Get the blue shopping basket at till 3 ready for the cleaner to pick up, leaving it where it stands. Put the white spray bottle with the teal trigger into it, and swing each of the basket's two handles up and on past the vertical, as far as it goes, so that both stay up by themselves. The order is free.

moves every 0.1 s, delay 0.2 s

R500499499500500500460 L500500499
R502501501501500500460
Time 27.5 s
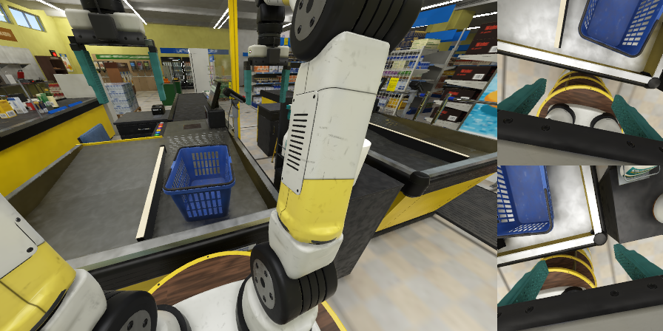C531 R514527396500600500595500532110e529488314 L433518353500600500595500532110e433486273

R506503505503500501460 L500499498
R512505511506500502500
R518507517509500503500
R524510524512500504460
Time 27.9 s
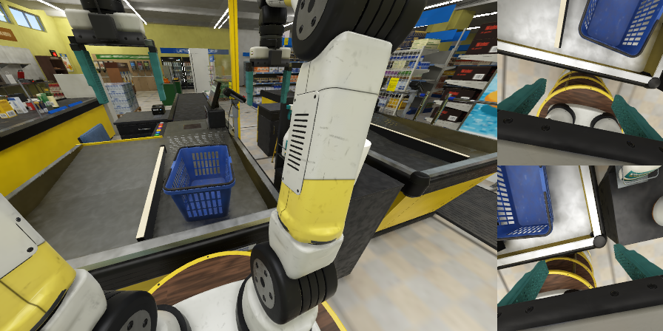C531 R516528398499600503595500532110e530488313 L433518353500600500595500532110e433486273

R528512529515500505460
R530512531516500505474
R530512531516500505500
R530512532516500505500 L500500499
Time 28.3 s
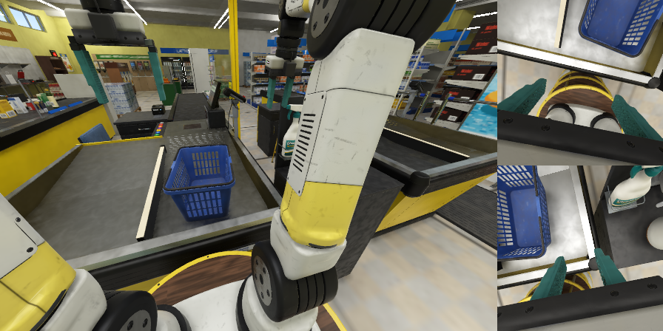C531 R525532408493598519595500532048e533487310 L433518353500600500595500532110e433486273

R531512532516500505500
R531512532517500505500
R530512531517500505500
R530511531516501505500
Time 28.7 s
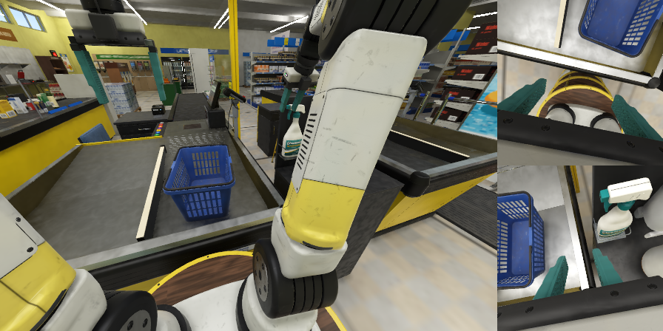C531 R540539425485589543595501532043e535487309 L433518353500600500595500532110e433486273

R530511531516501505500
R528510529515500505500
R525508524514500504500
R519506518511500503500
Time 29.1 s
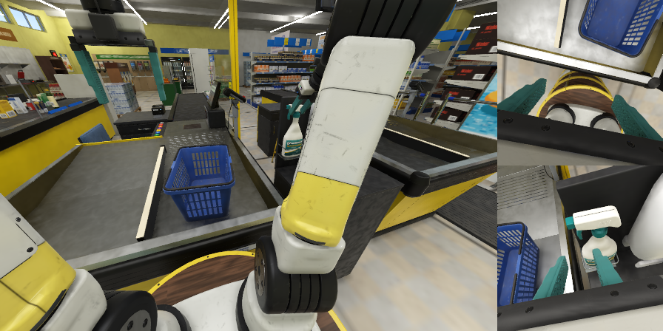C531 R554544439479575562595501532043e537488313 L433518353500600500595500532110e433486273

R513503512507500502500
R507501506504501501500
hold
R499499499501500500500
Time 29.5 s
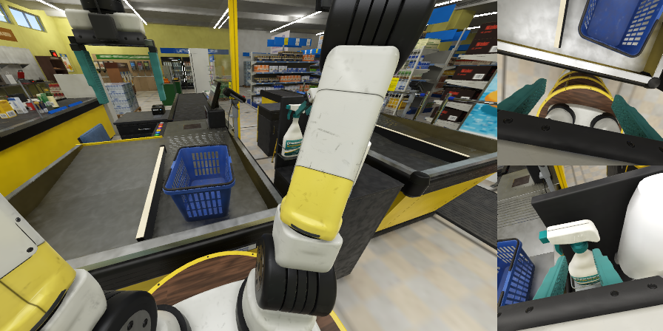C531 R561547447475565572595500532043e539490319 L433518353500600500595500532110e432486272

hold
hold
R498502501
R496506505
R494511511
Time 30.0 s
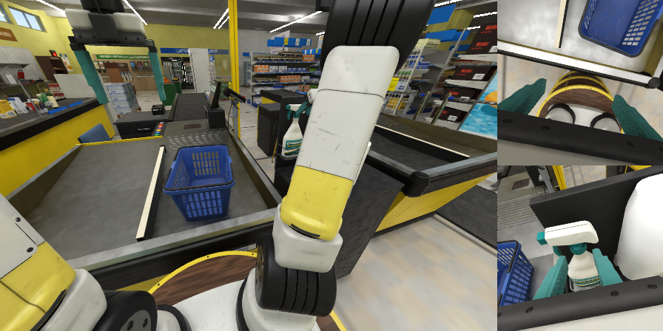C531 R562547447476564573595500532043e539491319 L433518353500600500595500532110e432486273

R493515515
R493517516
R494514514
R495511512
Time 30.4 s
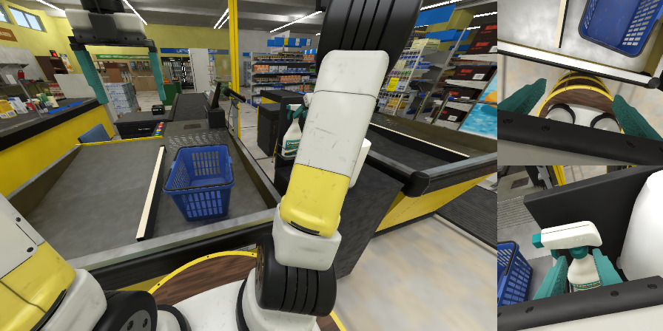C531 R559552452475564572595500532043e539492324 L433518353500600500595500532110e432486273

R496509511
R497506507
hold
hold
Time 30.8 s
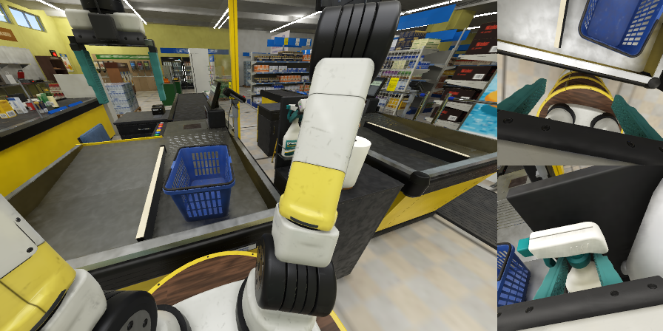C531 R557558458475564572595500532043e539495330 L433518353500600500595500532110e432486272

R500499498500500500460
R500499499500500500460
R500499499500500500460
hold
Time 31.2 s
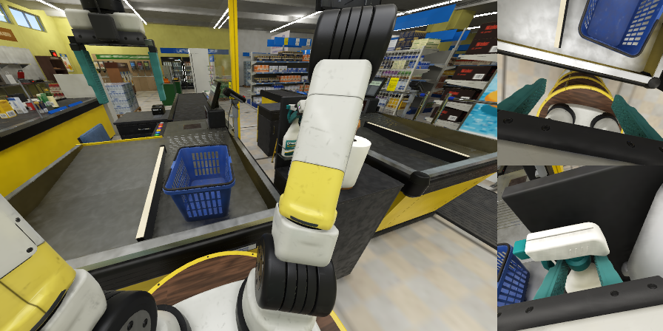C531 R557559459475564572595500532043e539495331 L433518353500600500595500532110e432486272

R499499498
R499499498500500500490
R499499498500500500490
R499499498500500500490
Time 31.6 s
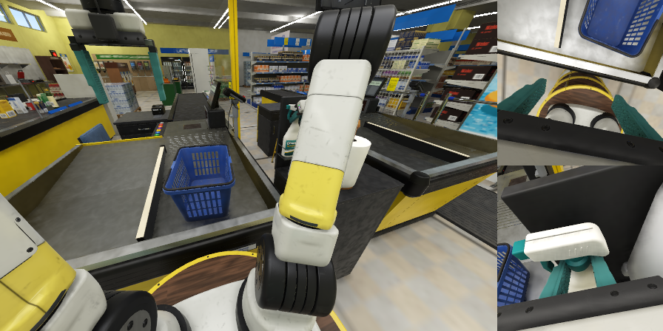C531 R557559459475564572595500532033e539495331 L433518353500600500595500532110e432486272

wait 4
R499493498
R499485498
R500470499
R497461497
R483462490502498499500
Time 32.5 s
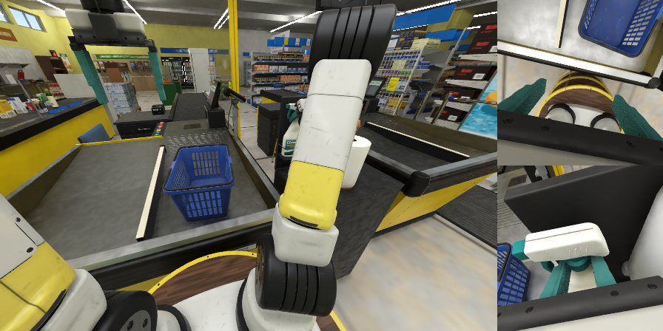C531 R557557459475565572595501532033e539495330 L433518353500600500595500532110e432486272

R467471484502497500500
R455484478500496502500
R450494476500495502500
R451497477501495500500
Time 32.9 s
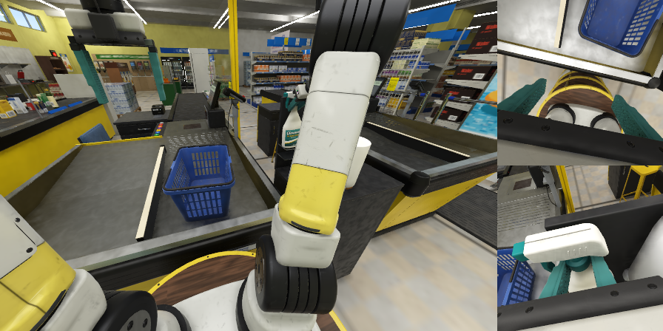C531 R550543456475565572594498534033e537491323 L433518353500600500595500532110e432486272

R450497477500494500500
R448497481500494501500
R448497486500495501500 L499500499500500500460
R447498491500496500500 L497502503501500500460
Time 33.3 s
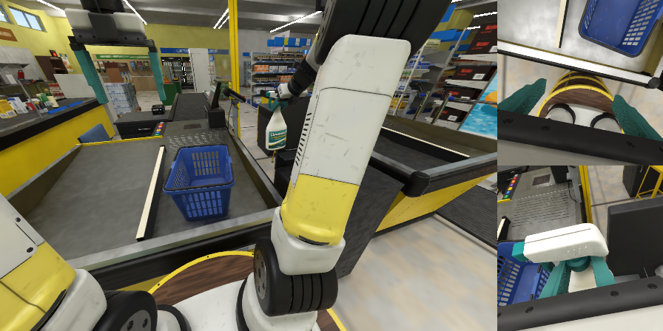C531 R528543446469565570591500541033e535488312 L434518353500600500595500532110e433486272

R447498495501496500500 L495506509502500500460
R447498499501496500500 L491511517503501501460
R448499502500496500500 L487515526505501501460
R447498504500496501500 L484519533506501501460
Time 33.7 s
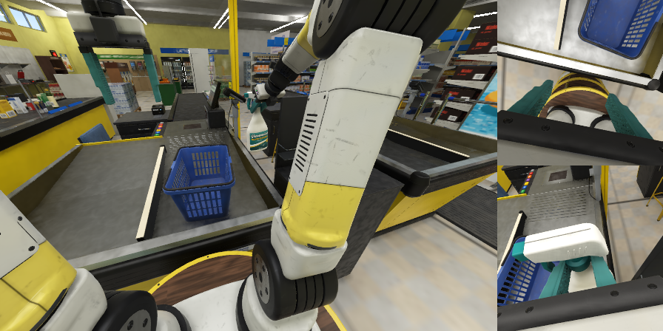C531 R504543442464564568588500547033e534487309 L432520355500600501595500532078e432486273

R447499504500496501500 L482521536506501502460
R448498504501496500500 L481522538507501502477
R448498503501496500500 L481523539507501502500
R448498503501496500500 L481523539507502502500
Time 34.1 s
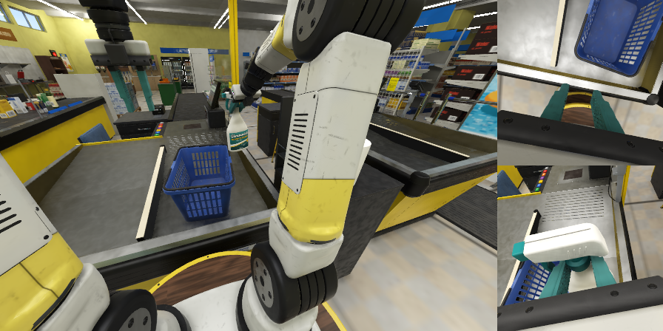C531 R481544445460565565585500552033e529488315 L426528370498600508595500530030e432487280

R448500503500496500500 L482522540508502502500
R448504503500496501500 L481522539508501502500
R450510503501496501500 L481522539507501502500
R456520503501496500500e473509520 L482522540507502502500
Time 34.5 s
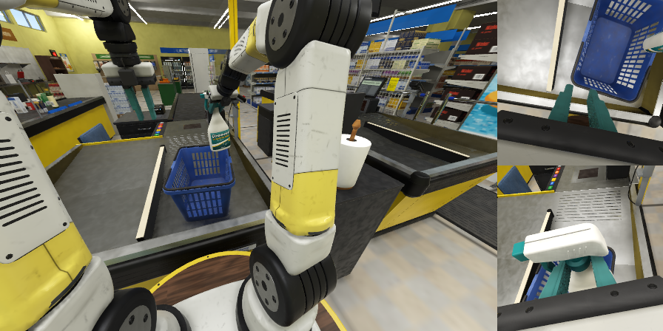C531 R457545447457565563582500557033e521490323 L417538388496598518596499527026e431489289

R462528503500497500500e474510519 L482522540508502502500
R472537501e480511519 L481522539508501502500
R482544499 L482522539507501501500
R492548499 L483521540507501501500
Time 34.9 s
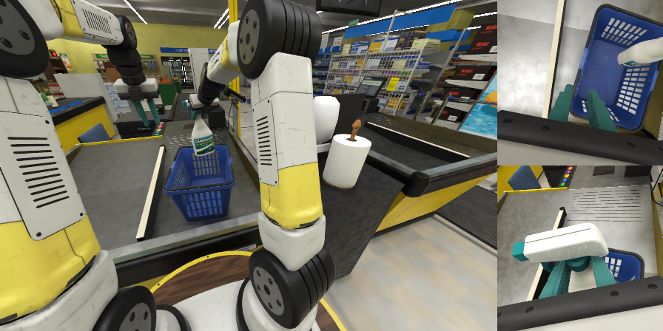C531 R439552449453564561579500561033e510493331 L410548404494596527597499525026e429492300

R498550499 L482521540508501502500
R501550498 L483522540508502502500
R502550498 L482522540507502502500
R502550498 L482521540507501502500
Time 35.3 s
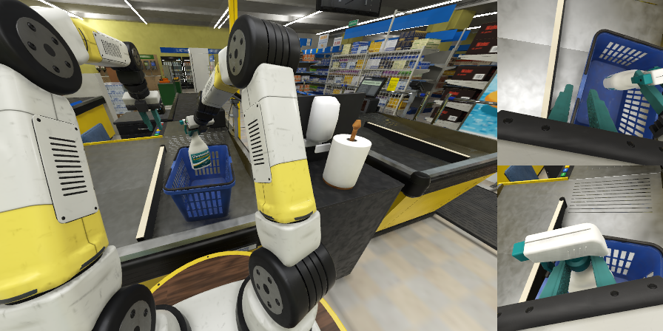C531 R431573449453564560579500562033e506498338 L402558422493593536597499524026e425498312

R501549498 L483521539508501502500
R501544498 L483521539508502502500
R501537498 L482521539507501502500
R501527498 L484519535507501502500
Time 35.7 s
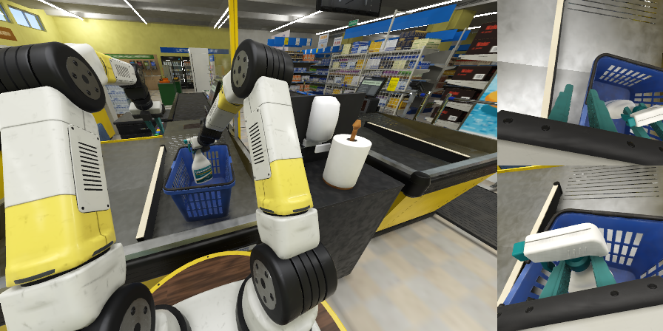C531 R431600449453564561579500561033e507505349 L392569442491588546598499521026e421508324

R501518498 L487515528506501501500
R501511498 L491509520505501501500
R500508498 L495506513
L498503505
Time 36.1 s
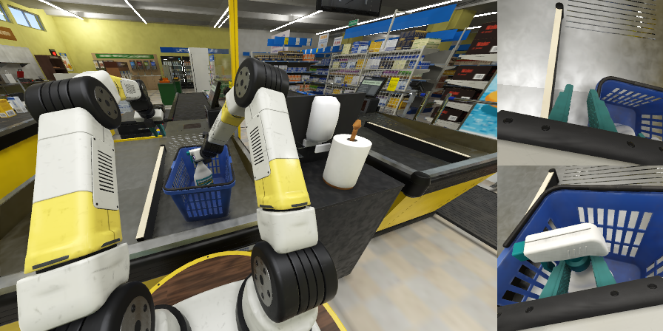C531 R432614449453564560579500562033e508511357 L385578457490584554598500519026e417519335

R502500498 L500500500501500500500
hold
hold
hold
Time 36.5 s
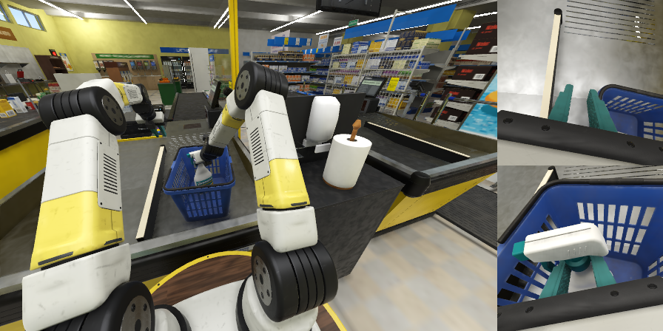C531 R431616449452564560579500562033e508513359 L383580461490582556598500519026e416523337

hold
L501499498
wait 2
L501499498
hold
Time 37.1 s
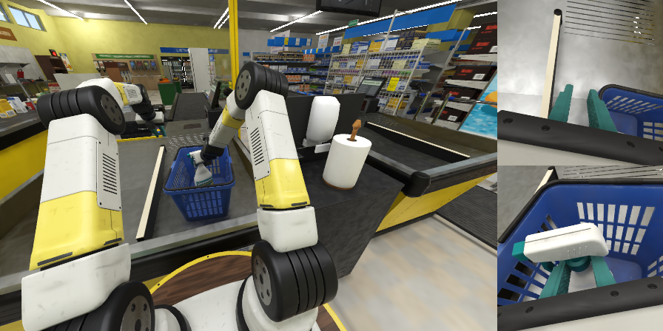C531 R431616449452564560579500562033e508513359 L383580461490582557598500519026e416522337

hold
R501498499500500500500
hold
hold
hold
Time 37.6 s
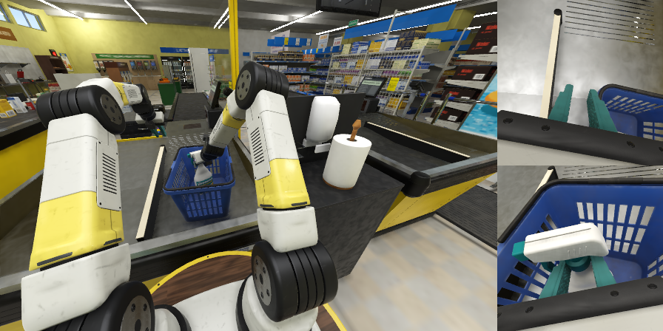C531 R432616449452564560579501562033e508513359 L383580461490582557598500519026e416522337

R501497498
hold
hold
hold
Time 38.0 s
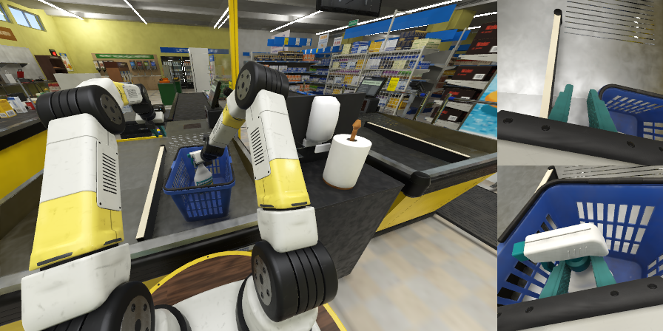C531 R432616449452564560579501562033e508513359 L383580461490582557598500519026e416522337

hold
hold
hold
hold
R501499499500500500510
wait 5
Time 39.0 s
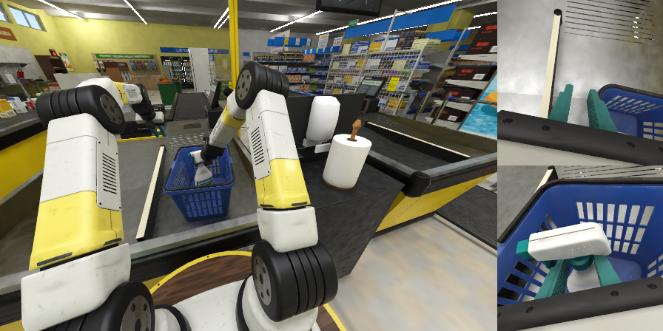C531 R432616449452564560579501561042e508513359 L383580461490582557598500519026e416522337

R500499498
R502497495
R505494492501500499500
R509490487
R512486483500500500500
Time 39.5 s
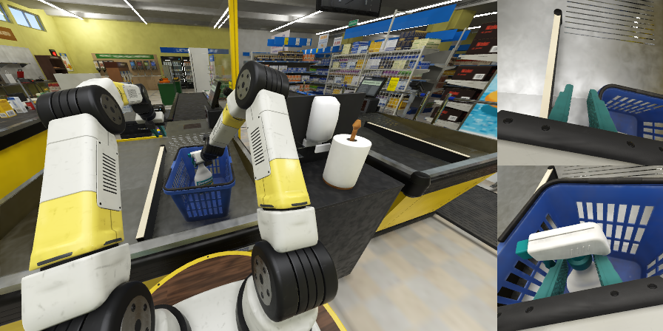C531 R432616449453564560579501562042e508512358 L383580461490582557598500519026e416522337

R517482478
R521478474
R526477471498502499500
R530480471496505498500
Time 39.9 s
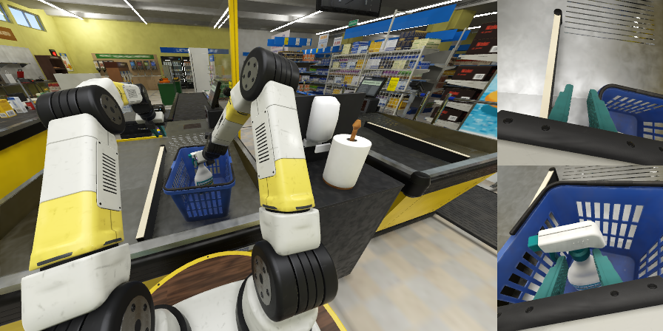C531 R438610441453564561579499561043e513506351 L383580461490582556598500519026e416522337

R529486476495507498500
R528492481493509497500
R527494484493510497500 L501500500
R525494485494509497500 L503502500
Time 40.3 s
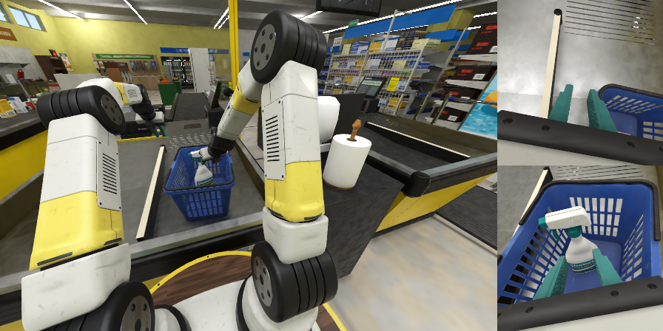C531 R450602430458568561583500556043e517496336 L383580461490582557598500519026e416522338

R524494485494508497500 L506504501
R524494485494509497483 L507506503
R526494485493510496500e479495475 L511509505
R529493482492511496500 L516513507
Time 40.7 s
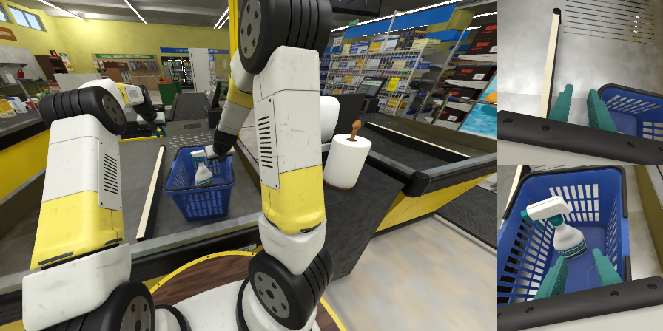C531 R461599423469575558590502545043e511490323 L384581462490582556598500518026e416523338

R532492481492512496500 L519516509
R530492482493511496500 L520518510
R525493485494509496500 L519517509
R519495489496507497500 L515513507
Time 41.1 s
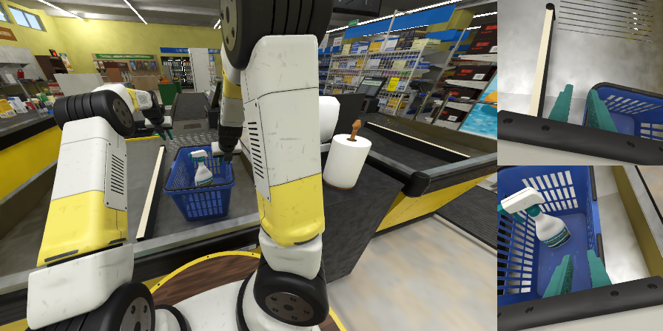C531 R473596415482583553596502529026e506488311 L390587465490582556598500519026e419525341

R512496493498505497500 L510508504
R505497496499502498500 L505502501
L501500499
hold
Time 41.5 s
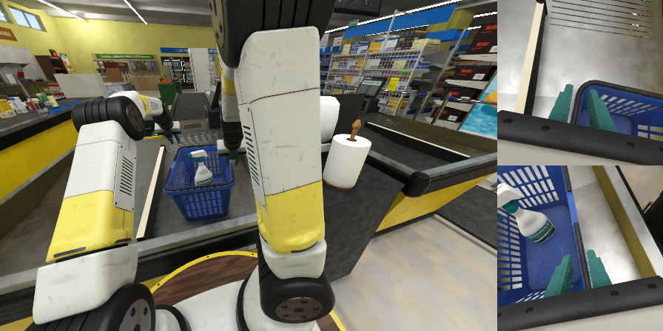C531 R481595411491586549598500519026e504487305 L397593469490582556598500519026e422528344

hold
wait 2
R500499497
hold
hold
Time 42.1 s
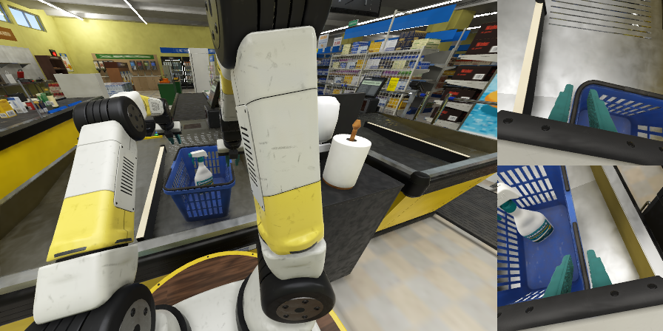C531 R482594411491587549598499519026e504487304 L397594469490582557598500519026e423528345

hold
R501506499 L501503499
R501513499500500501500 L501509499
R501516500 L501514499
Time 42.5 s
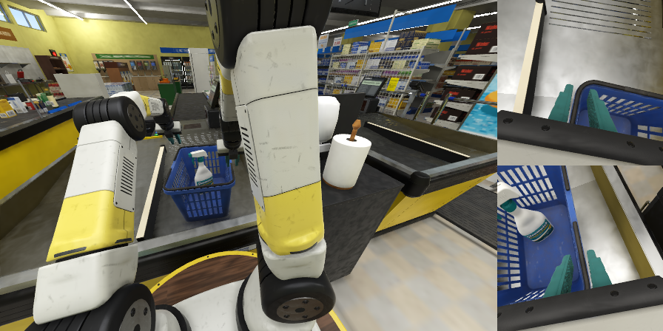C531 R482595410491587549598499519026e504487304 L397594469490582557598500519026e422528345

R501517499 L500517499499500501500
R500515498 L500515499
R500512498 L501512499
R501506498 L500509498
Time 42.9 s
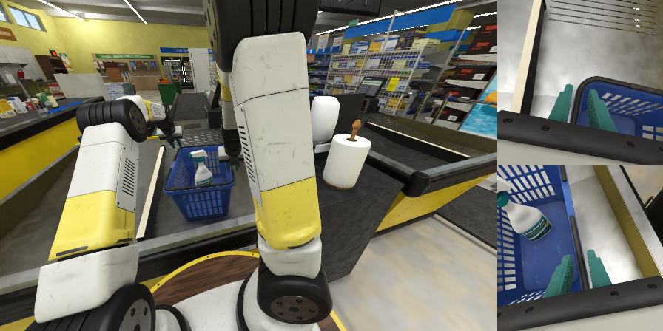C531 R482603411491587549598500519026e502488309 L397601470489582556598501519026e423530346

L500508499
R500499499 L500504499
hold
hold
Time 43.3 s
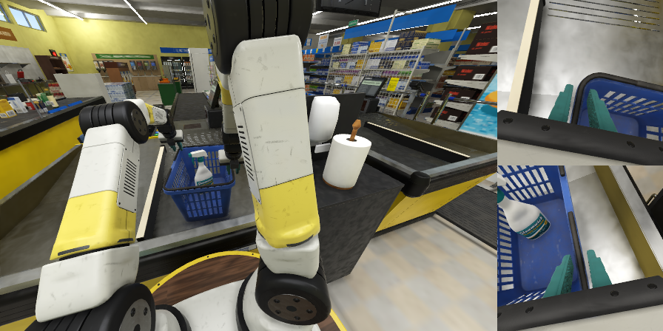C531 R482605410491587549598500519026e502488311 L397605470489582556598501519026e422531346

R500499498500501500483 L501499498500500500483
hold
hold
hold
R501499499
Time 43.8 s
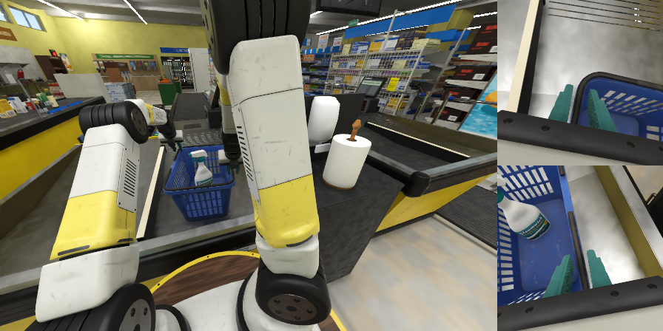C531 R482605410491587549598500518017e501489311 L397605469489582556598501519026e422531346

hold
R501499499500500500497 L500499499500500500497
R501499499500500500505
hold
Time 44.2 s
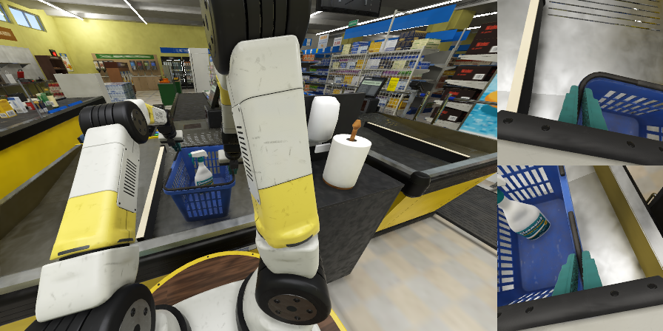C531 R482605410491587549598500518010e501489311 L397605469489582556598501519010e423531346

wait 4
L500496499503500500500
L501493499506500501500
L501487498509500502500
L501482497512500502500
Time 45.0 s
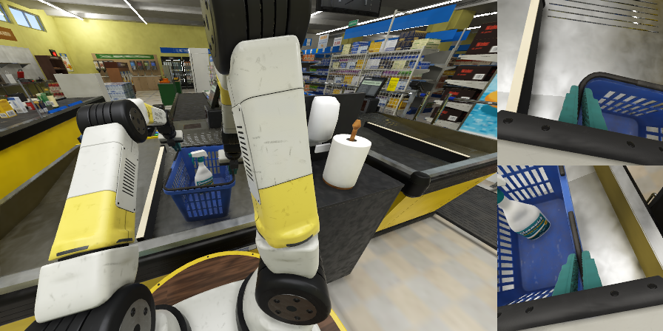C531 R482605411491587549598500518010e501489311 L397604469489581558598500519009e422530346

L501479495513500502500
L501480493513500503500
L501481492512500503500
R501499499500500500500 L502482491512500502500
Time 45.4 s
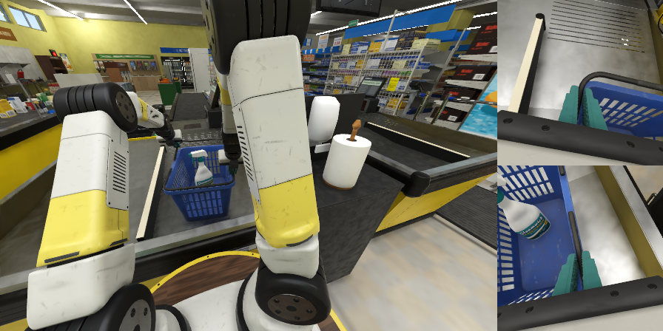C531 R482605411491587549598500518010e501489311 L398597468486568572598500519009e423521339

L502482490512500502500
L502483489512500502500
L503484488511500502500
L503485487511500502500
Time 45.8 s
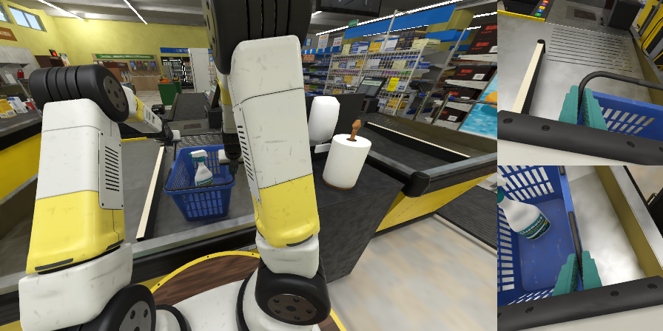C531 R482605411491587549598500518010e501489311 L398589465484551584598500519009e425513332

L503486486511500502500
L503488485511500502500
L503489484510500502500
L503490483510500502500
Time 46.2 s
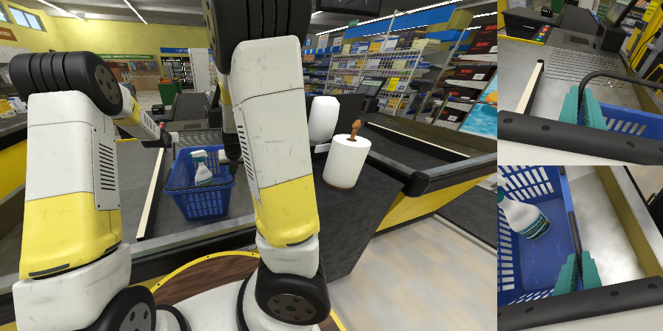C531 R482605411491587549598500518010e501489311 L399583461482536592598500519009e427508327

L503491482510500502500
L503492482510500502500
L503494482509500502500
L503495482509500502500
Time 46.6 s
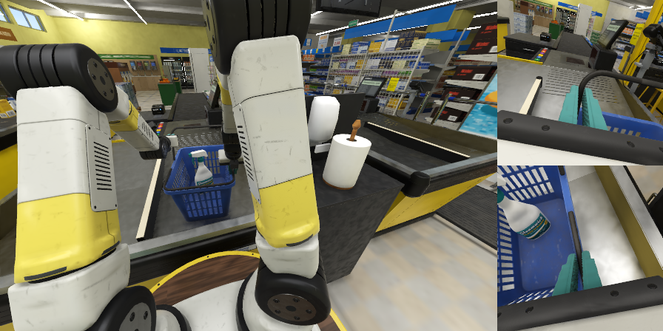C531 R482605411491587549598500518010e501489312 L400578453481516597598500519009e427506325

L504497481509500501500
L503498482509500501500
L503500486506500501500
L502501490503500501500
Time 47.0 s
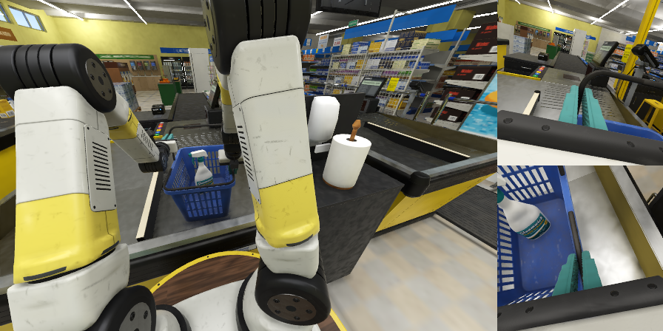C531 R482605411491587549598500518010e501489312 L402575446481501598598500519009e426506325

hold
hold
hold
L500503498499500500517
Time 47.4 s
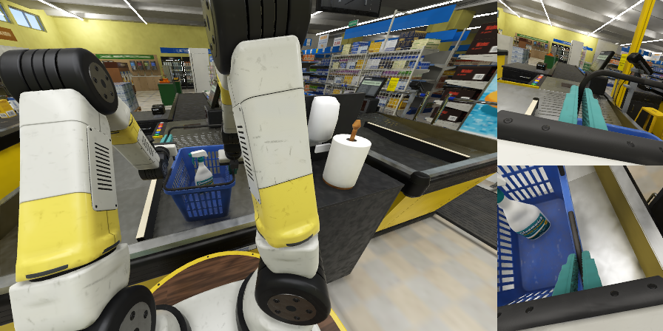C531 R482605411491587549598500518010e501489312 L402574442481492598598500519009e426507326

hold
L500503499
hold
hold
hold
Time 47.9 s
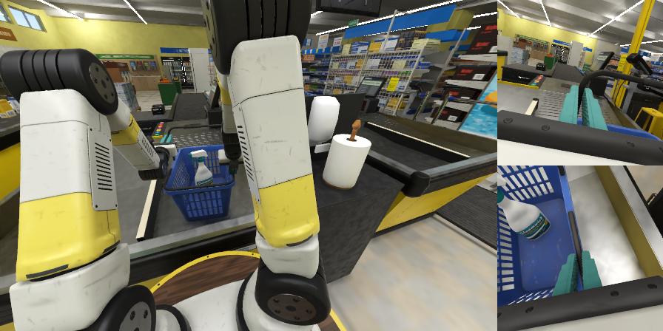C531 R482605411491587549598500518010e501489312 L402574442481492598598500519013e426507326

L501498496
L503497490
R501497499499500500500 L503492483
R501495499497500500500 L503483477
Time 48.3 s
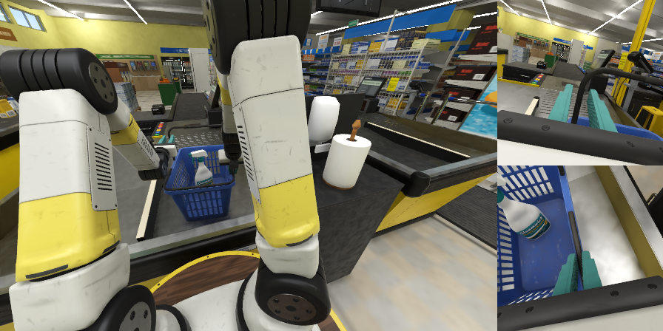C531 R482605411491587549598500518010e501489312 L402575442481493598598500519026e426507326

R500491499495500499500 L501472475
R500487500492500498500 L499461476
R500484502490500498500 L498454478
R500484504489500498500 L498453480
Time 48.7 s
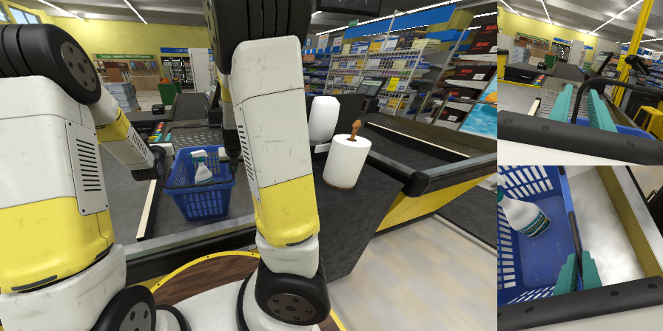C531 R482603411491589544598501518010e501489312 L403568433481493598598500519026e426500316

R499484505490500498500 L499456481
R499485506490500499500 L499460483
R499486506490500499500 L499468486
R499487508490500498500 L499478490
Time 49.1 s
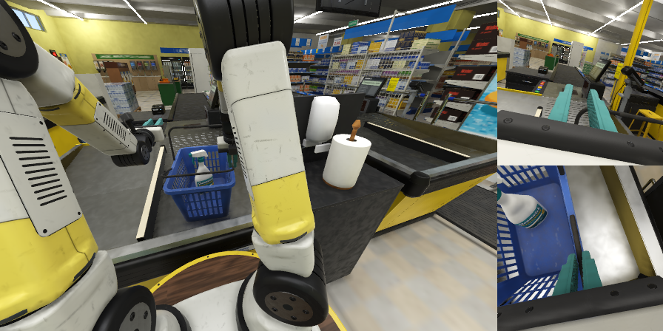C531 R481597412495596528598500518010e498490316 L402548424481493598598500519026e427491295

R498487509491500498500 L499487494
R498488510491500499500
R498489511491500499500
R498490512491500499500 L501499499
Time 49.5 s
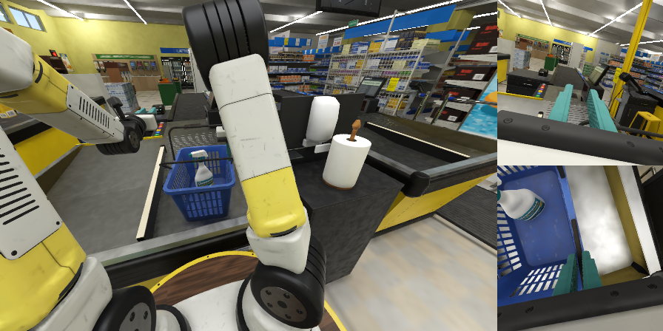C531 R481591416498599511598500518010e492495325 L402538419481493598598500519026e428488284

R498491513492500498500
R498492513492500498500
R498493513492500499500
R498494514491499499500
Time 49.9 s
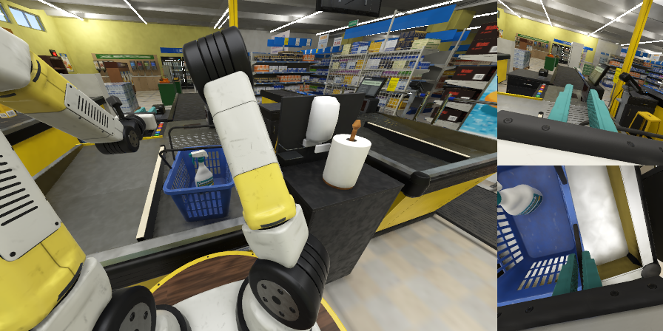C531 R480586421501600495598500518010e487503337 L402538419481493598598500519026e428488284

R498494515492500499500
R497495515492500499500
R498497512493500499500
R499498507495500500500
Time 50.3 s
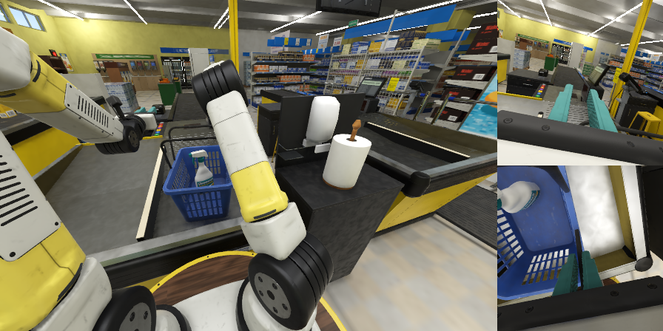C531 R479583427504598481598500518010e485514352 L402538419481493598598500519026e428488284

R499498503
R500499500499500500500
R500499499
hold
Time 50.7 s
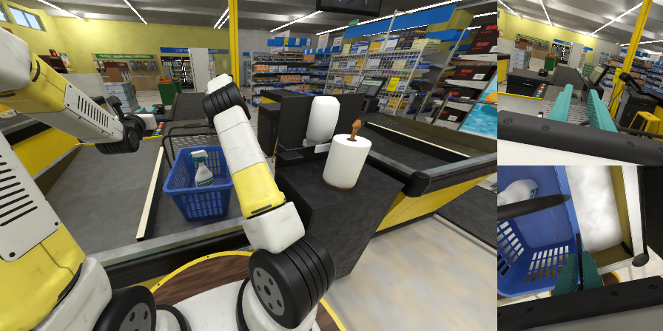C531 R478582431505596473598500518010e486524362 L402538419481493598598500519026e428488283

hold
R500499499500500501516
hold
hold
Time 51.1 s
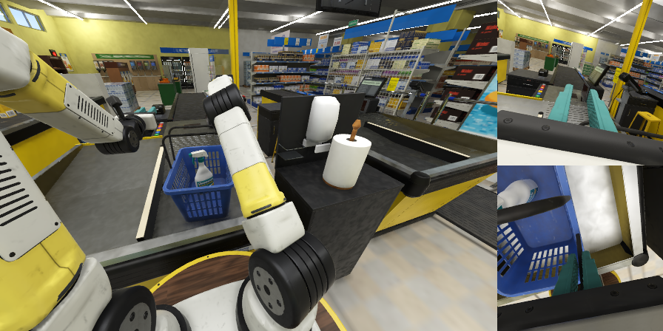C531 R478582432505596472598500518010e487525363 L402538419481493598598500519026e428488284

hold
hold
R501499498
R501498501502500500500
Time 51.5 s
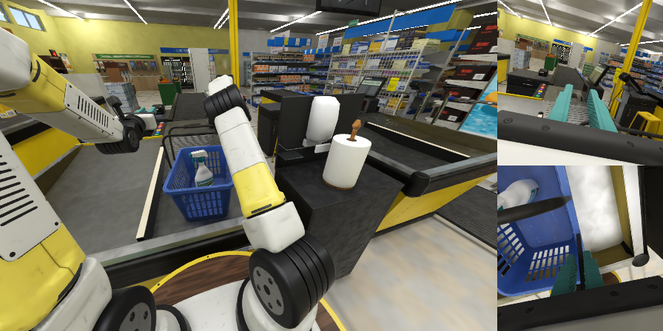C531 R478582432505596472598500518024e487525363 L402538419481493598598500519026e428488284

R499494506505500501500
R497487511510500502500
R497478515516500503500
R497466512521500504500e499467467
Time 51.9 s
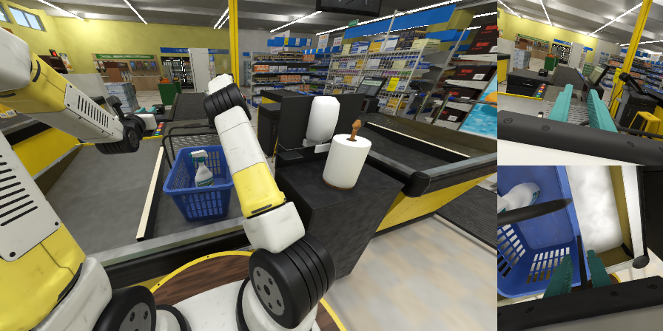C531 R477581433504597475598500518026e487524363 L402538419481493598598500519026e428488284

R497457504524500504500e500457452
R497452499526500505500e507454443
R497451498527500505500
R495461496522493501540
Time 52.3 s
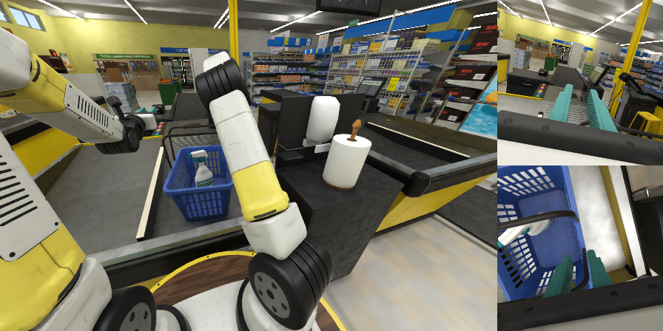C531 R476568438499600505598501519026e487510348 L402538419481493598598500519026e428488284

R492478492513481494540
R490491490507474490540
R488498489505472488540
R487500489505472487540
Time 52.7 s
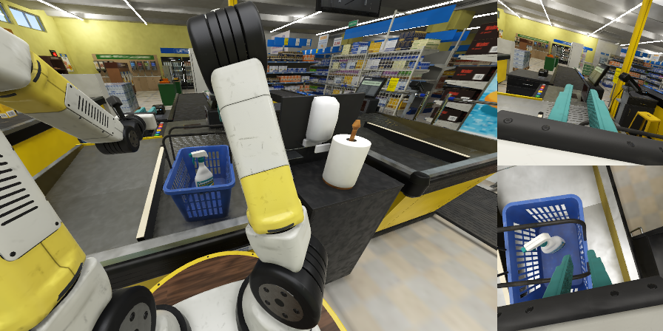C531 R473551437494594534595495532026e494495327 L402537419481493598598500519026e428488284

R487501488504472488540
R488501488504472488540
R487501489504471488527
R487501488504471488500e503497492
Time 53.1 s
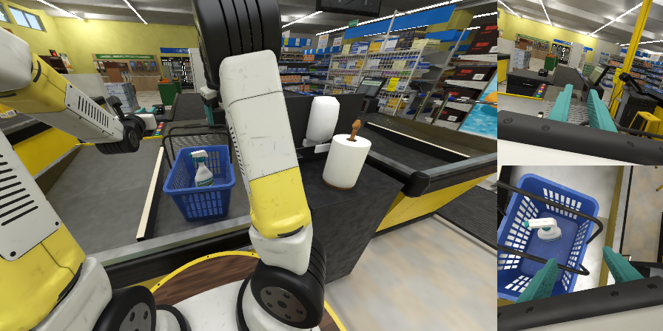C531 R467551432495592539570475567083e497492321 L402538419481493598598500519026e428488284

R487501489505472488500
R486501488505472488500
R487501488504472488500
R489507494503476490500
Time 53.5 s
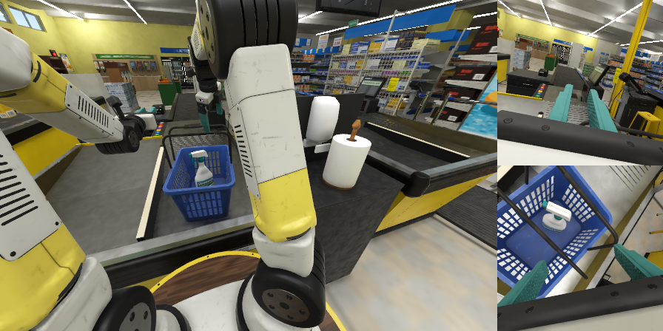C531 R461552428494590543528460587110e500490317 L402538419481493598598500519026e428488284

R490518503503482493500
R491521517502489495500
R492517532501495498500
R493515537
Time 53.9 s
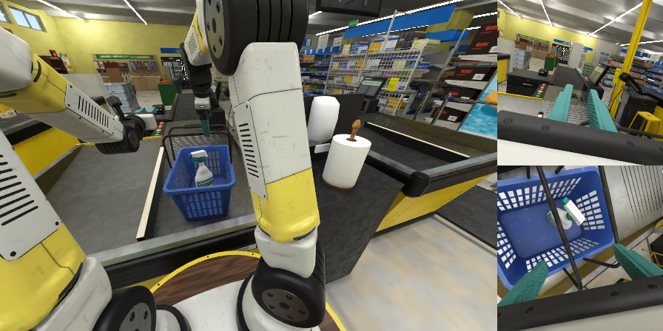C531 R455556426491589545488454588110e501490317 L402538419481493598598500519026e428488284

R496515532
R497518523
R498523514
R500521505
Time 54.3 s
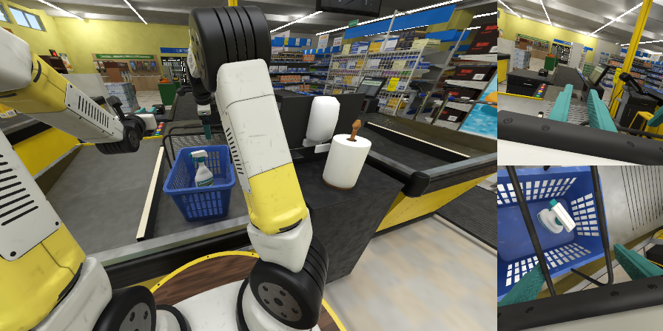C531 R452564441491589545483454587110e493496328 L402538419481493598598500519026e428488284

R501514495e495502499
R502507492500500500460
R501501495500500500460
R501501498500500500460
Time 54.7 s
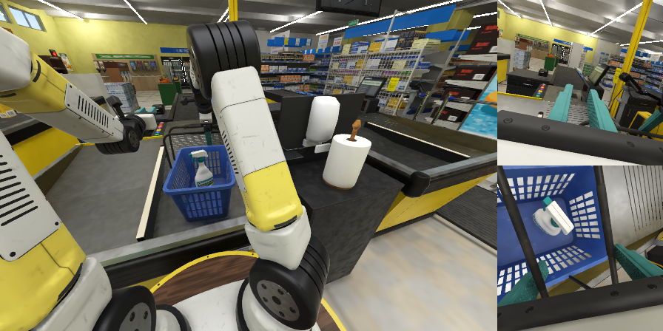C531 R451573444491589545483454587110e490499331 L402538419481493598598500519026e428488284

R501501499500500500460
R501501498499500500460
R501499499500500500460
R501499499500500500460
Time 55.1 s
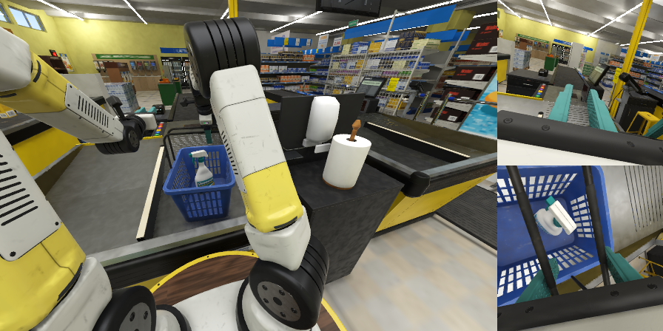C531 R451574443491588546483453587070e490498331 L402538419481493598598500519026e428488284

R501499499500500500466
R501498499
hold
hold
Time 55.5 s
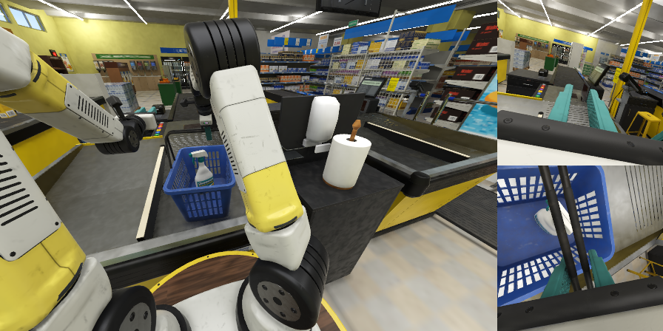C531 R452574443491589546483454587030e490498331 L402538419481493598598500519026e428488284

hold
hold
hold
R500497499500500500497
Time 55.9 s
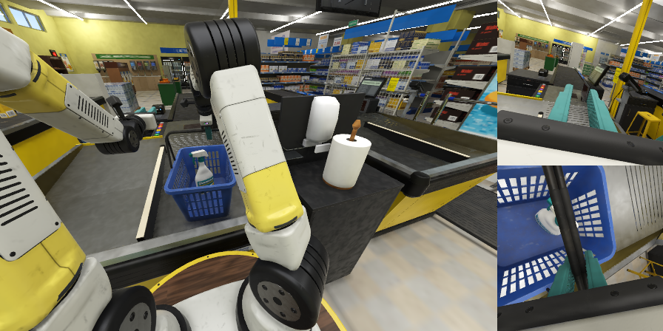C531 R452574443491589545483454587018e490498331 L402538419481493598598500519026e428488284

hold
hold
R499497499500500500532
hold
R500498499
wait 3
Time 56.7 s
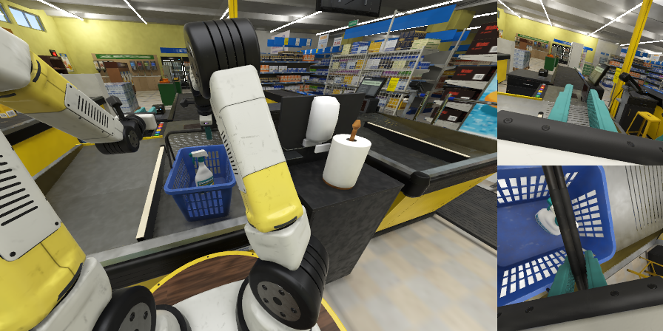C531 R452574443491589546483454587018e490498331 L402538419481493598598500519026e428488284

hold
hold
hold
hold
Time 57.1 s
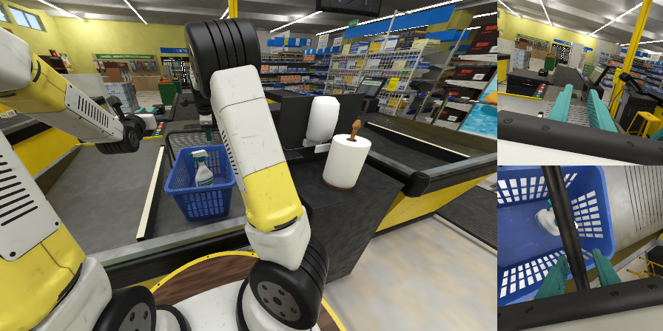C531 R452574443491589546483454587050e490498331 L402538419481493598598500519026e428488284

R501496498
R502492495
R502484491
R503477487
R503469484
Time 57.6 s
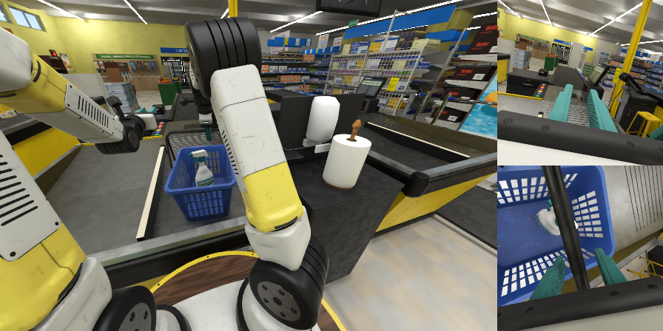C531 R452572442491589545483454587050e491498330 L402538419481493598598500519026e428488284

R504464481
R504464480
R504468482
R503475486
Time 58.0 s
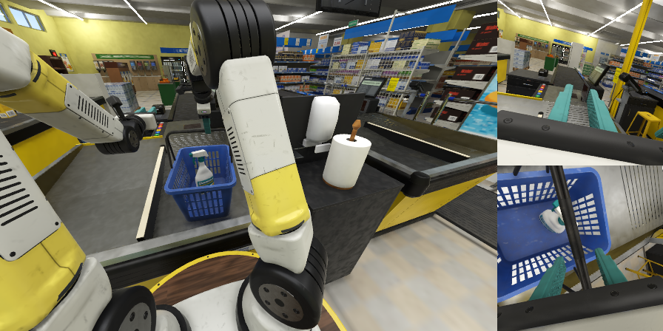C531 R453560436491589546483454587050e496494324 L402538419481493598598500519026e428488284

R503482490
R502489494
hold
hold
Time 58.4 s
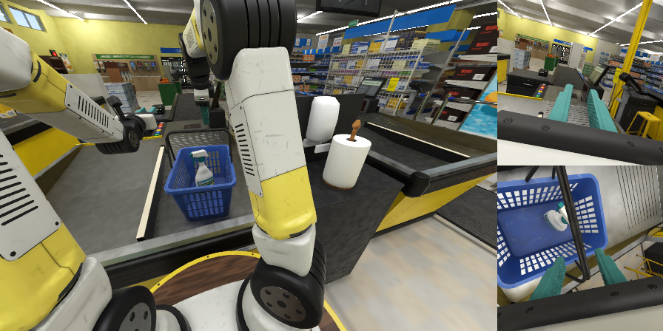C531 R454548430491589546483453587050e500491319 L402538419481493598598500519026e428488284

hold
hold
hold
hold
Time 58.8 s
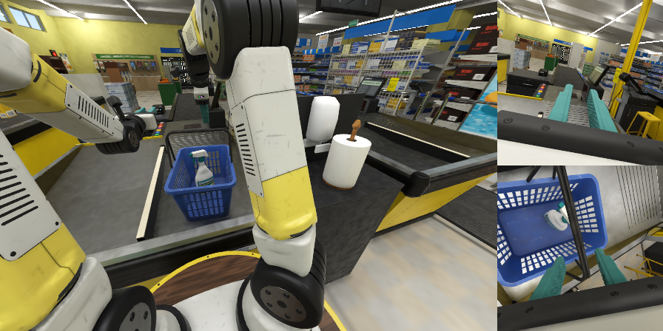C531 R454547429491589545483454587050e500491319 L402538419481493598598500519026e428488284

hold
hold
hold
hold
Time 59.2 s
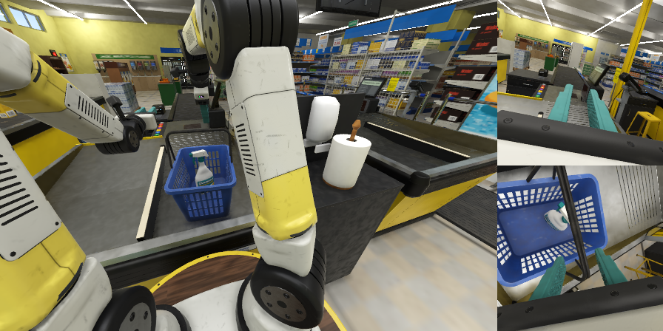C531 R454547429491589545483454587050e500491319 L402538419481493598598500519026e428488284

done
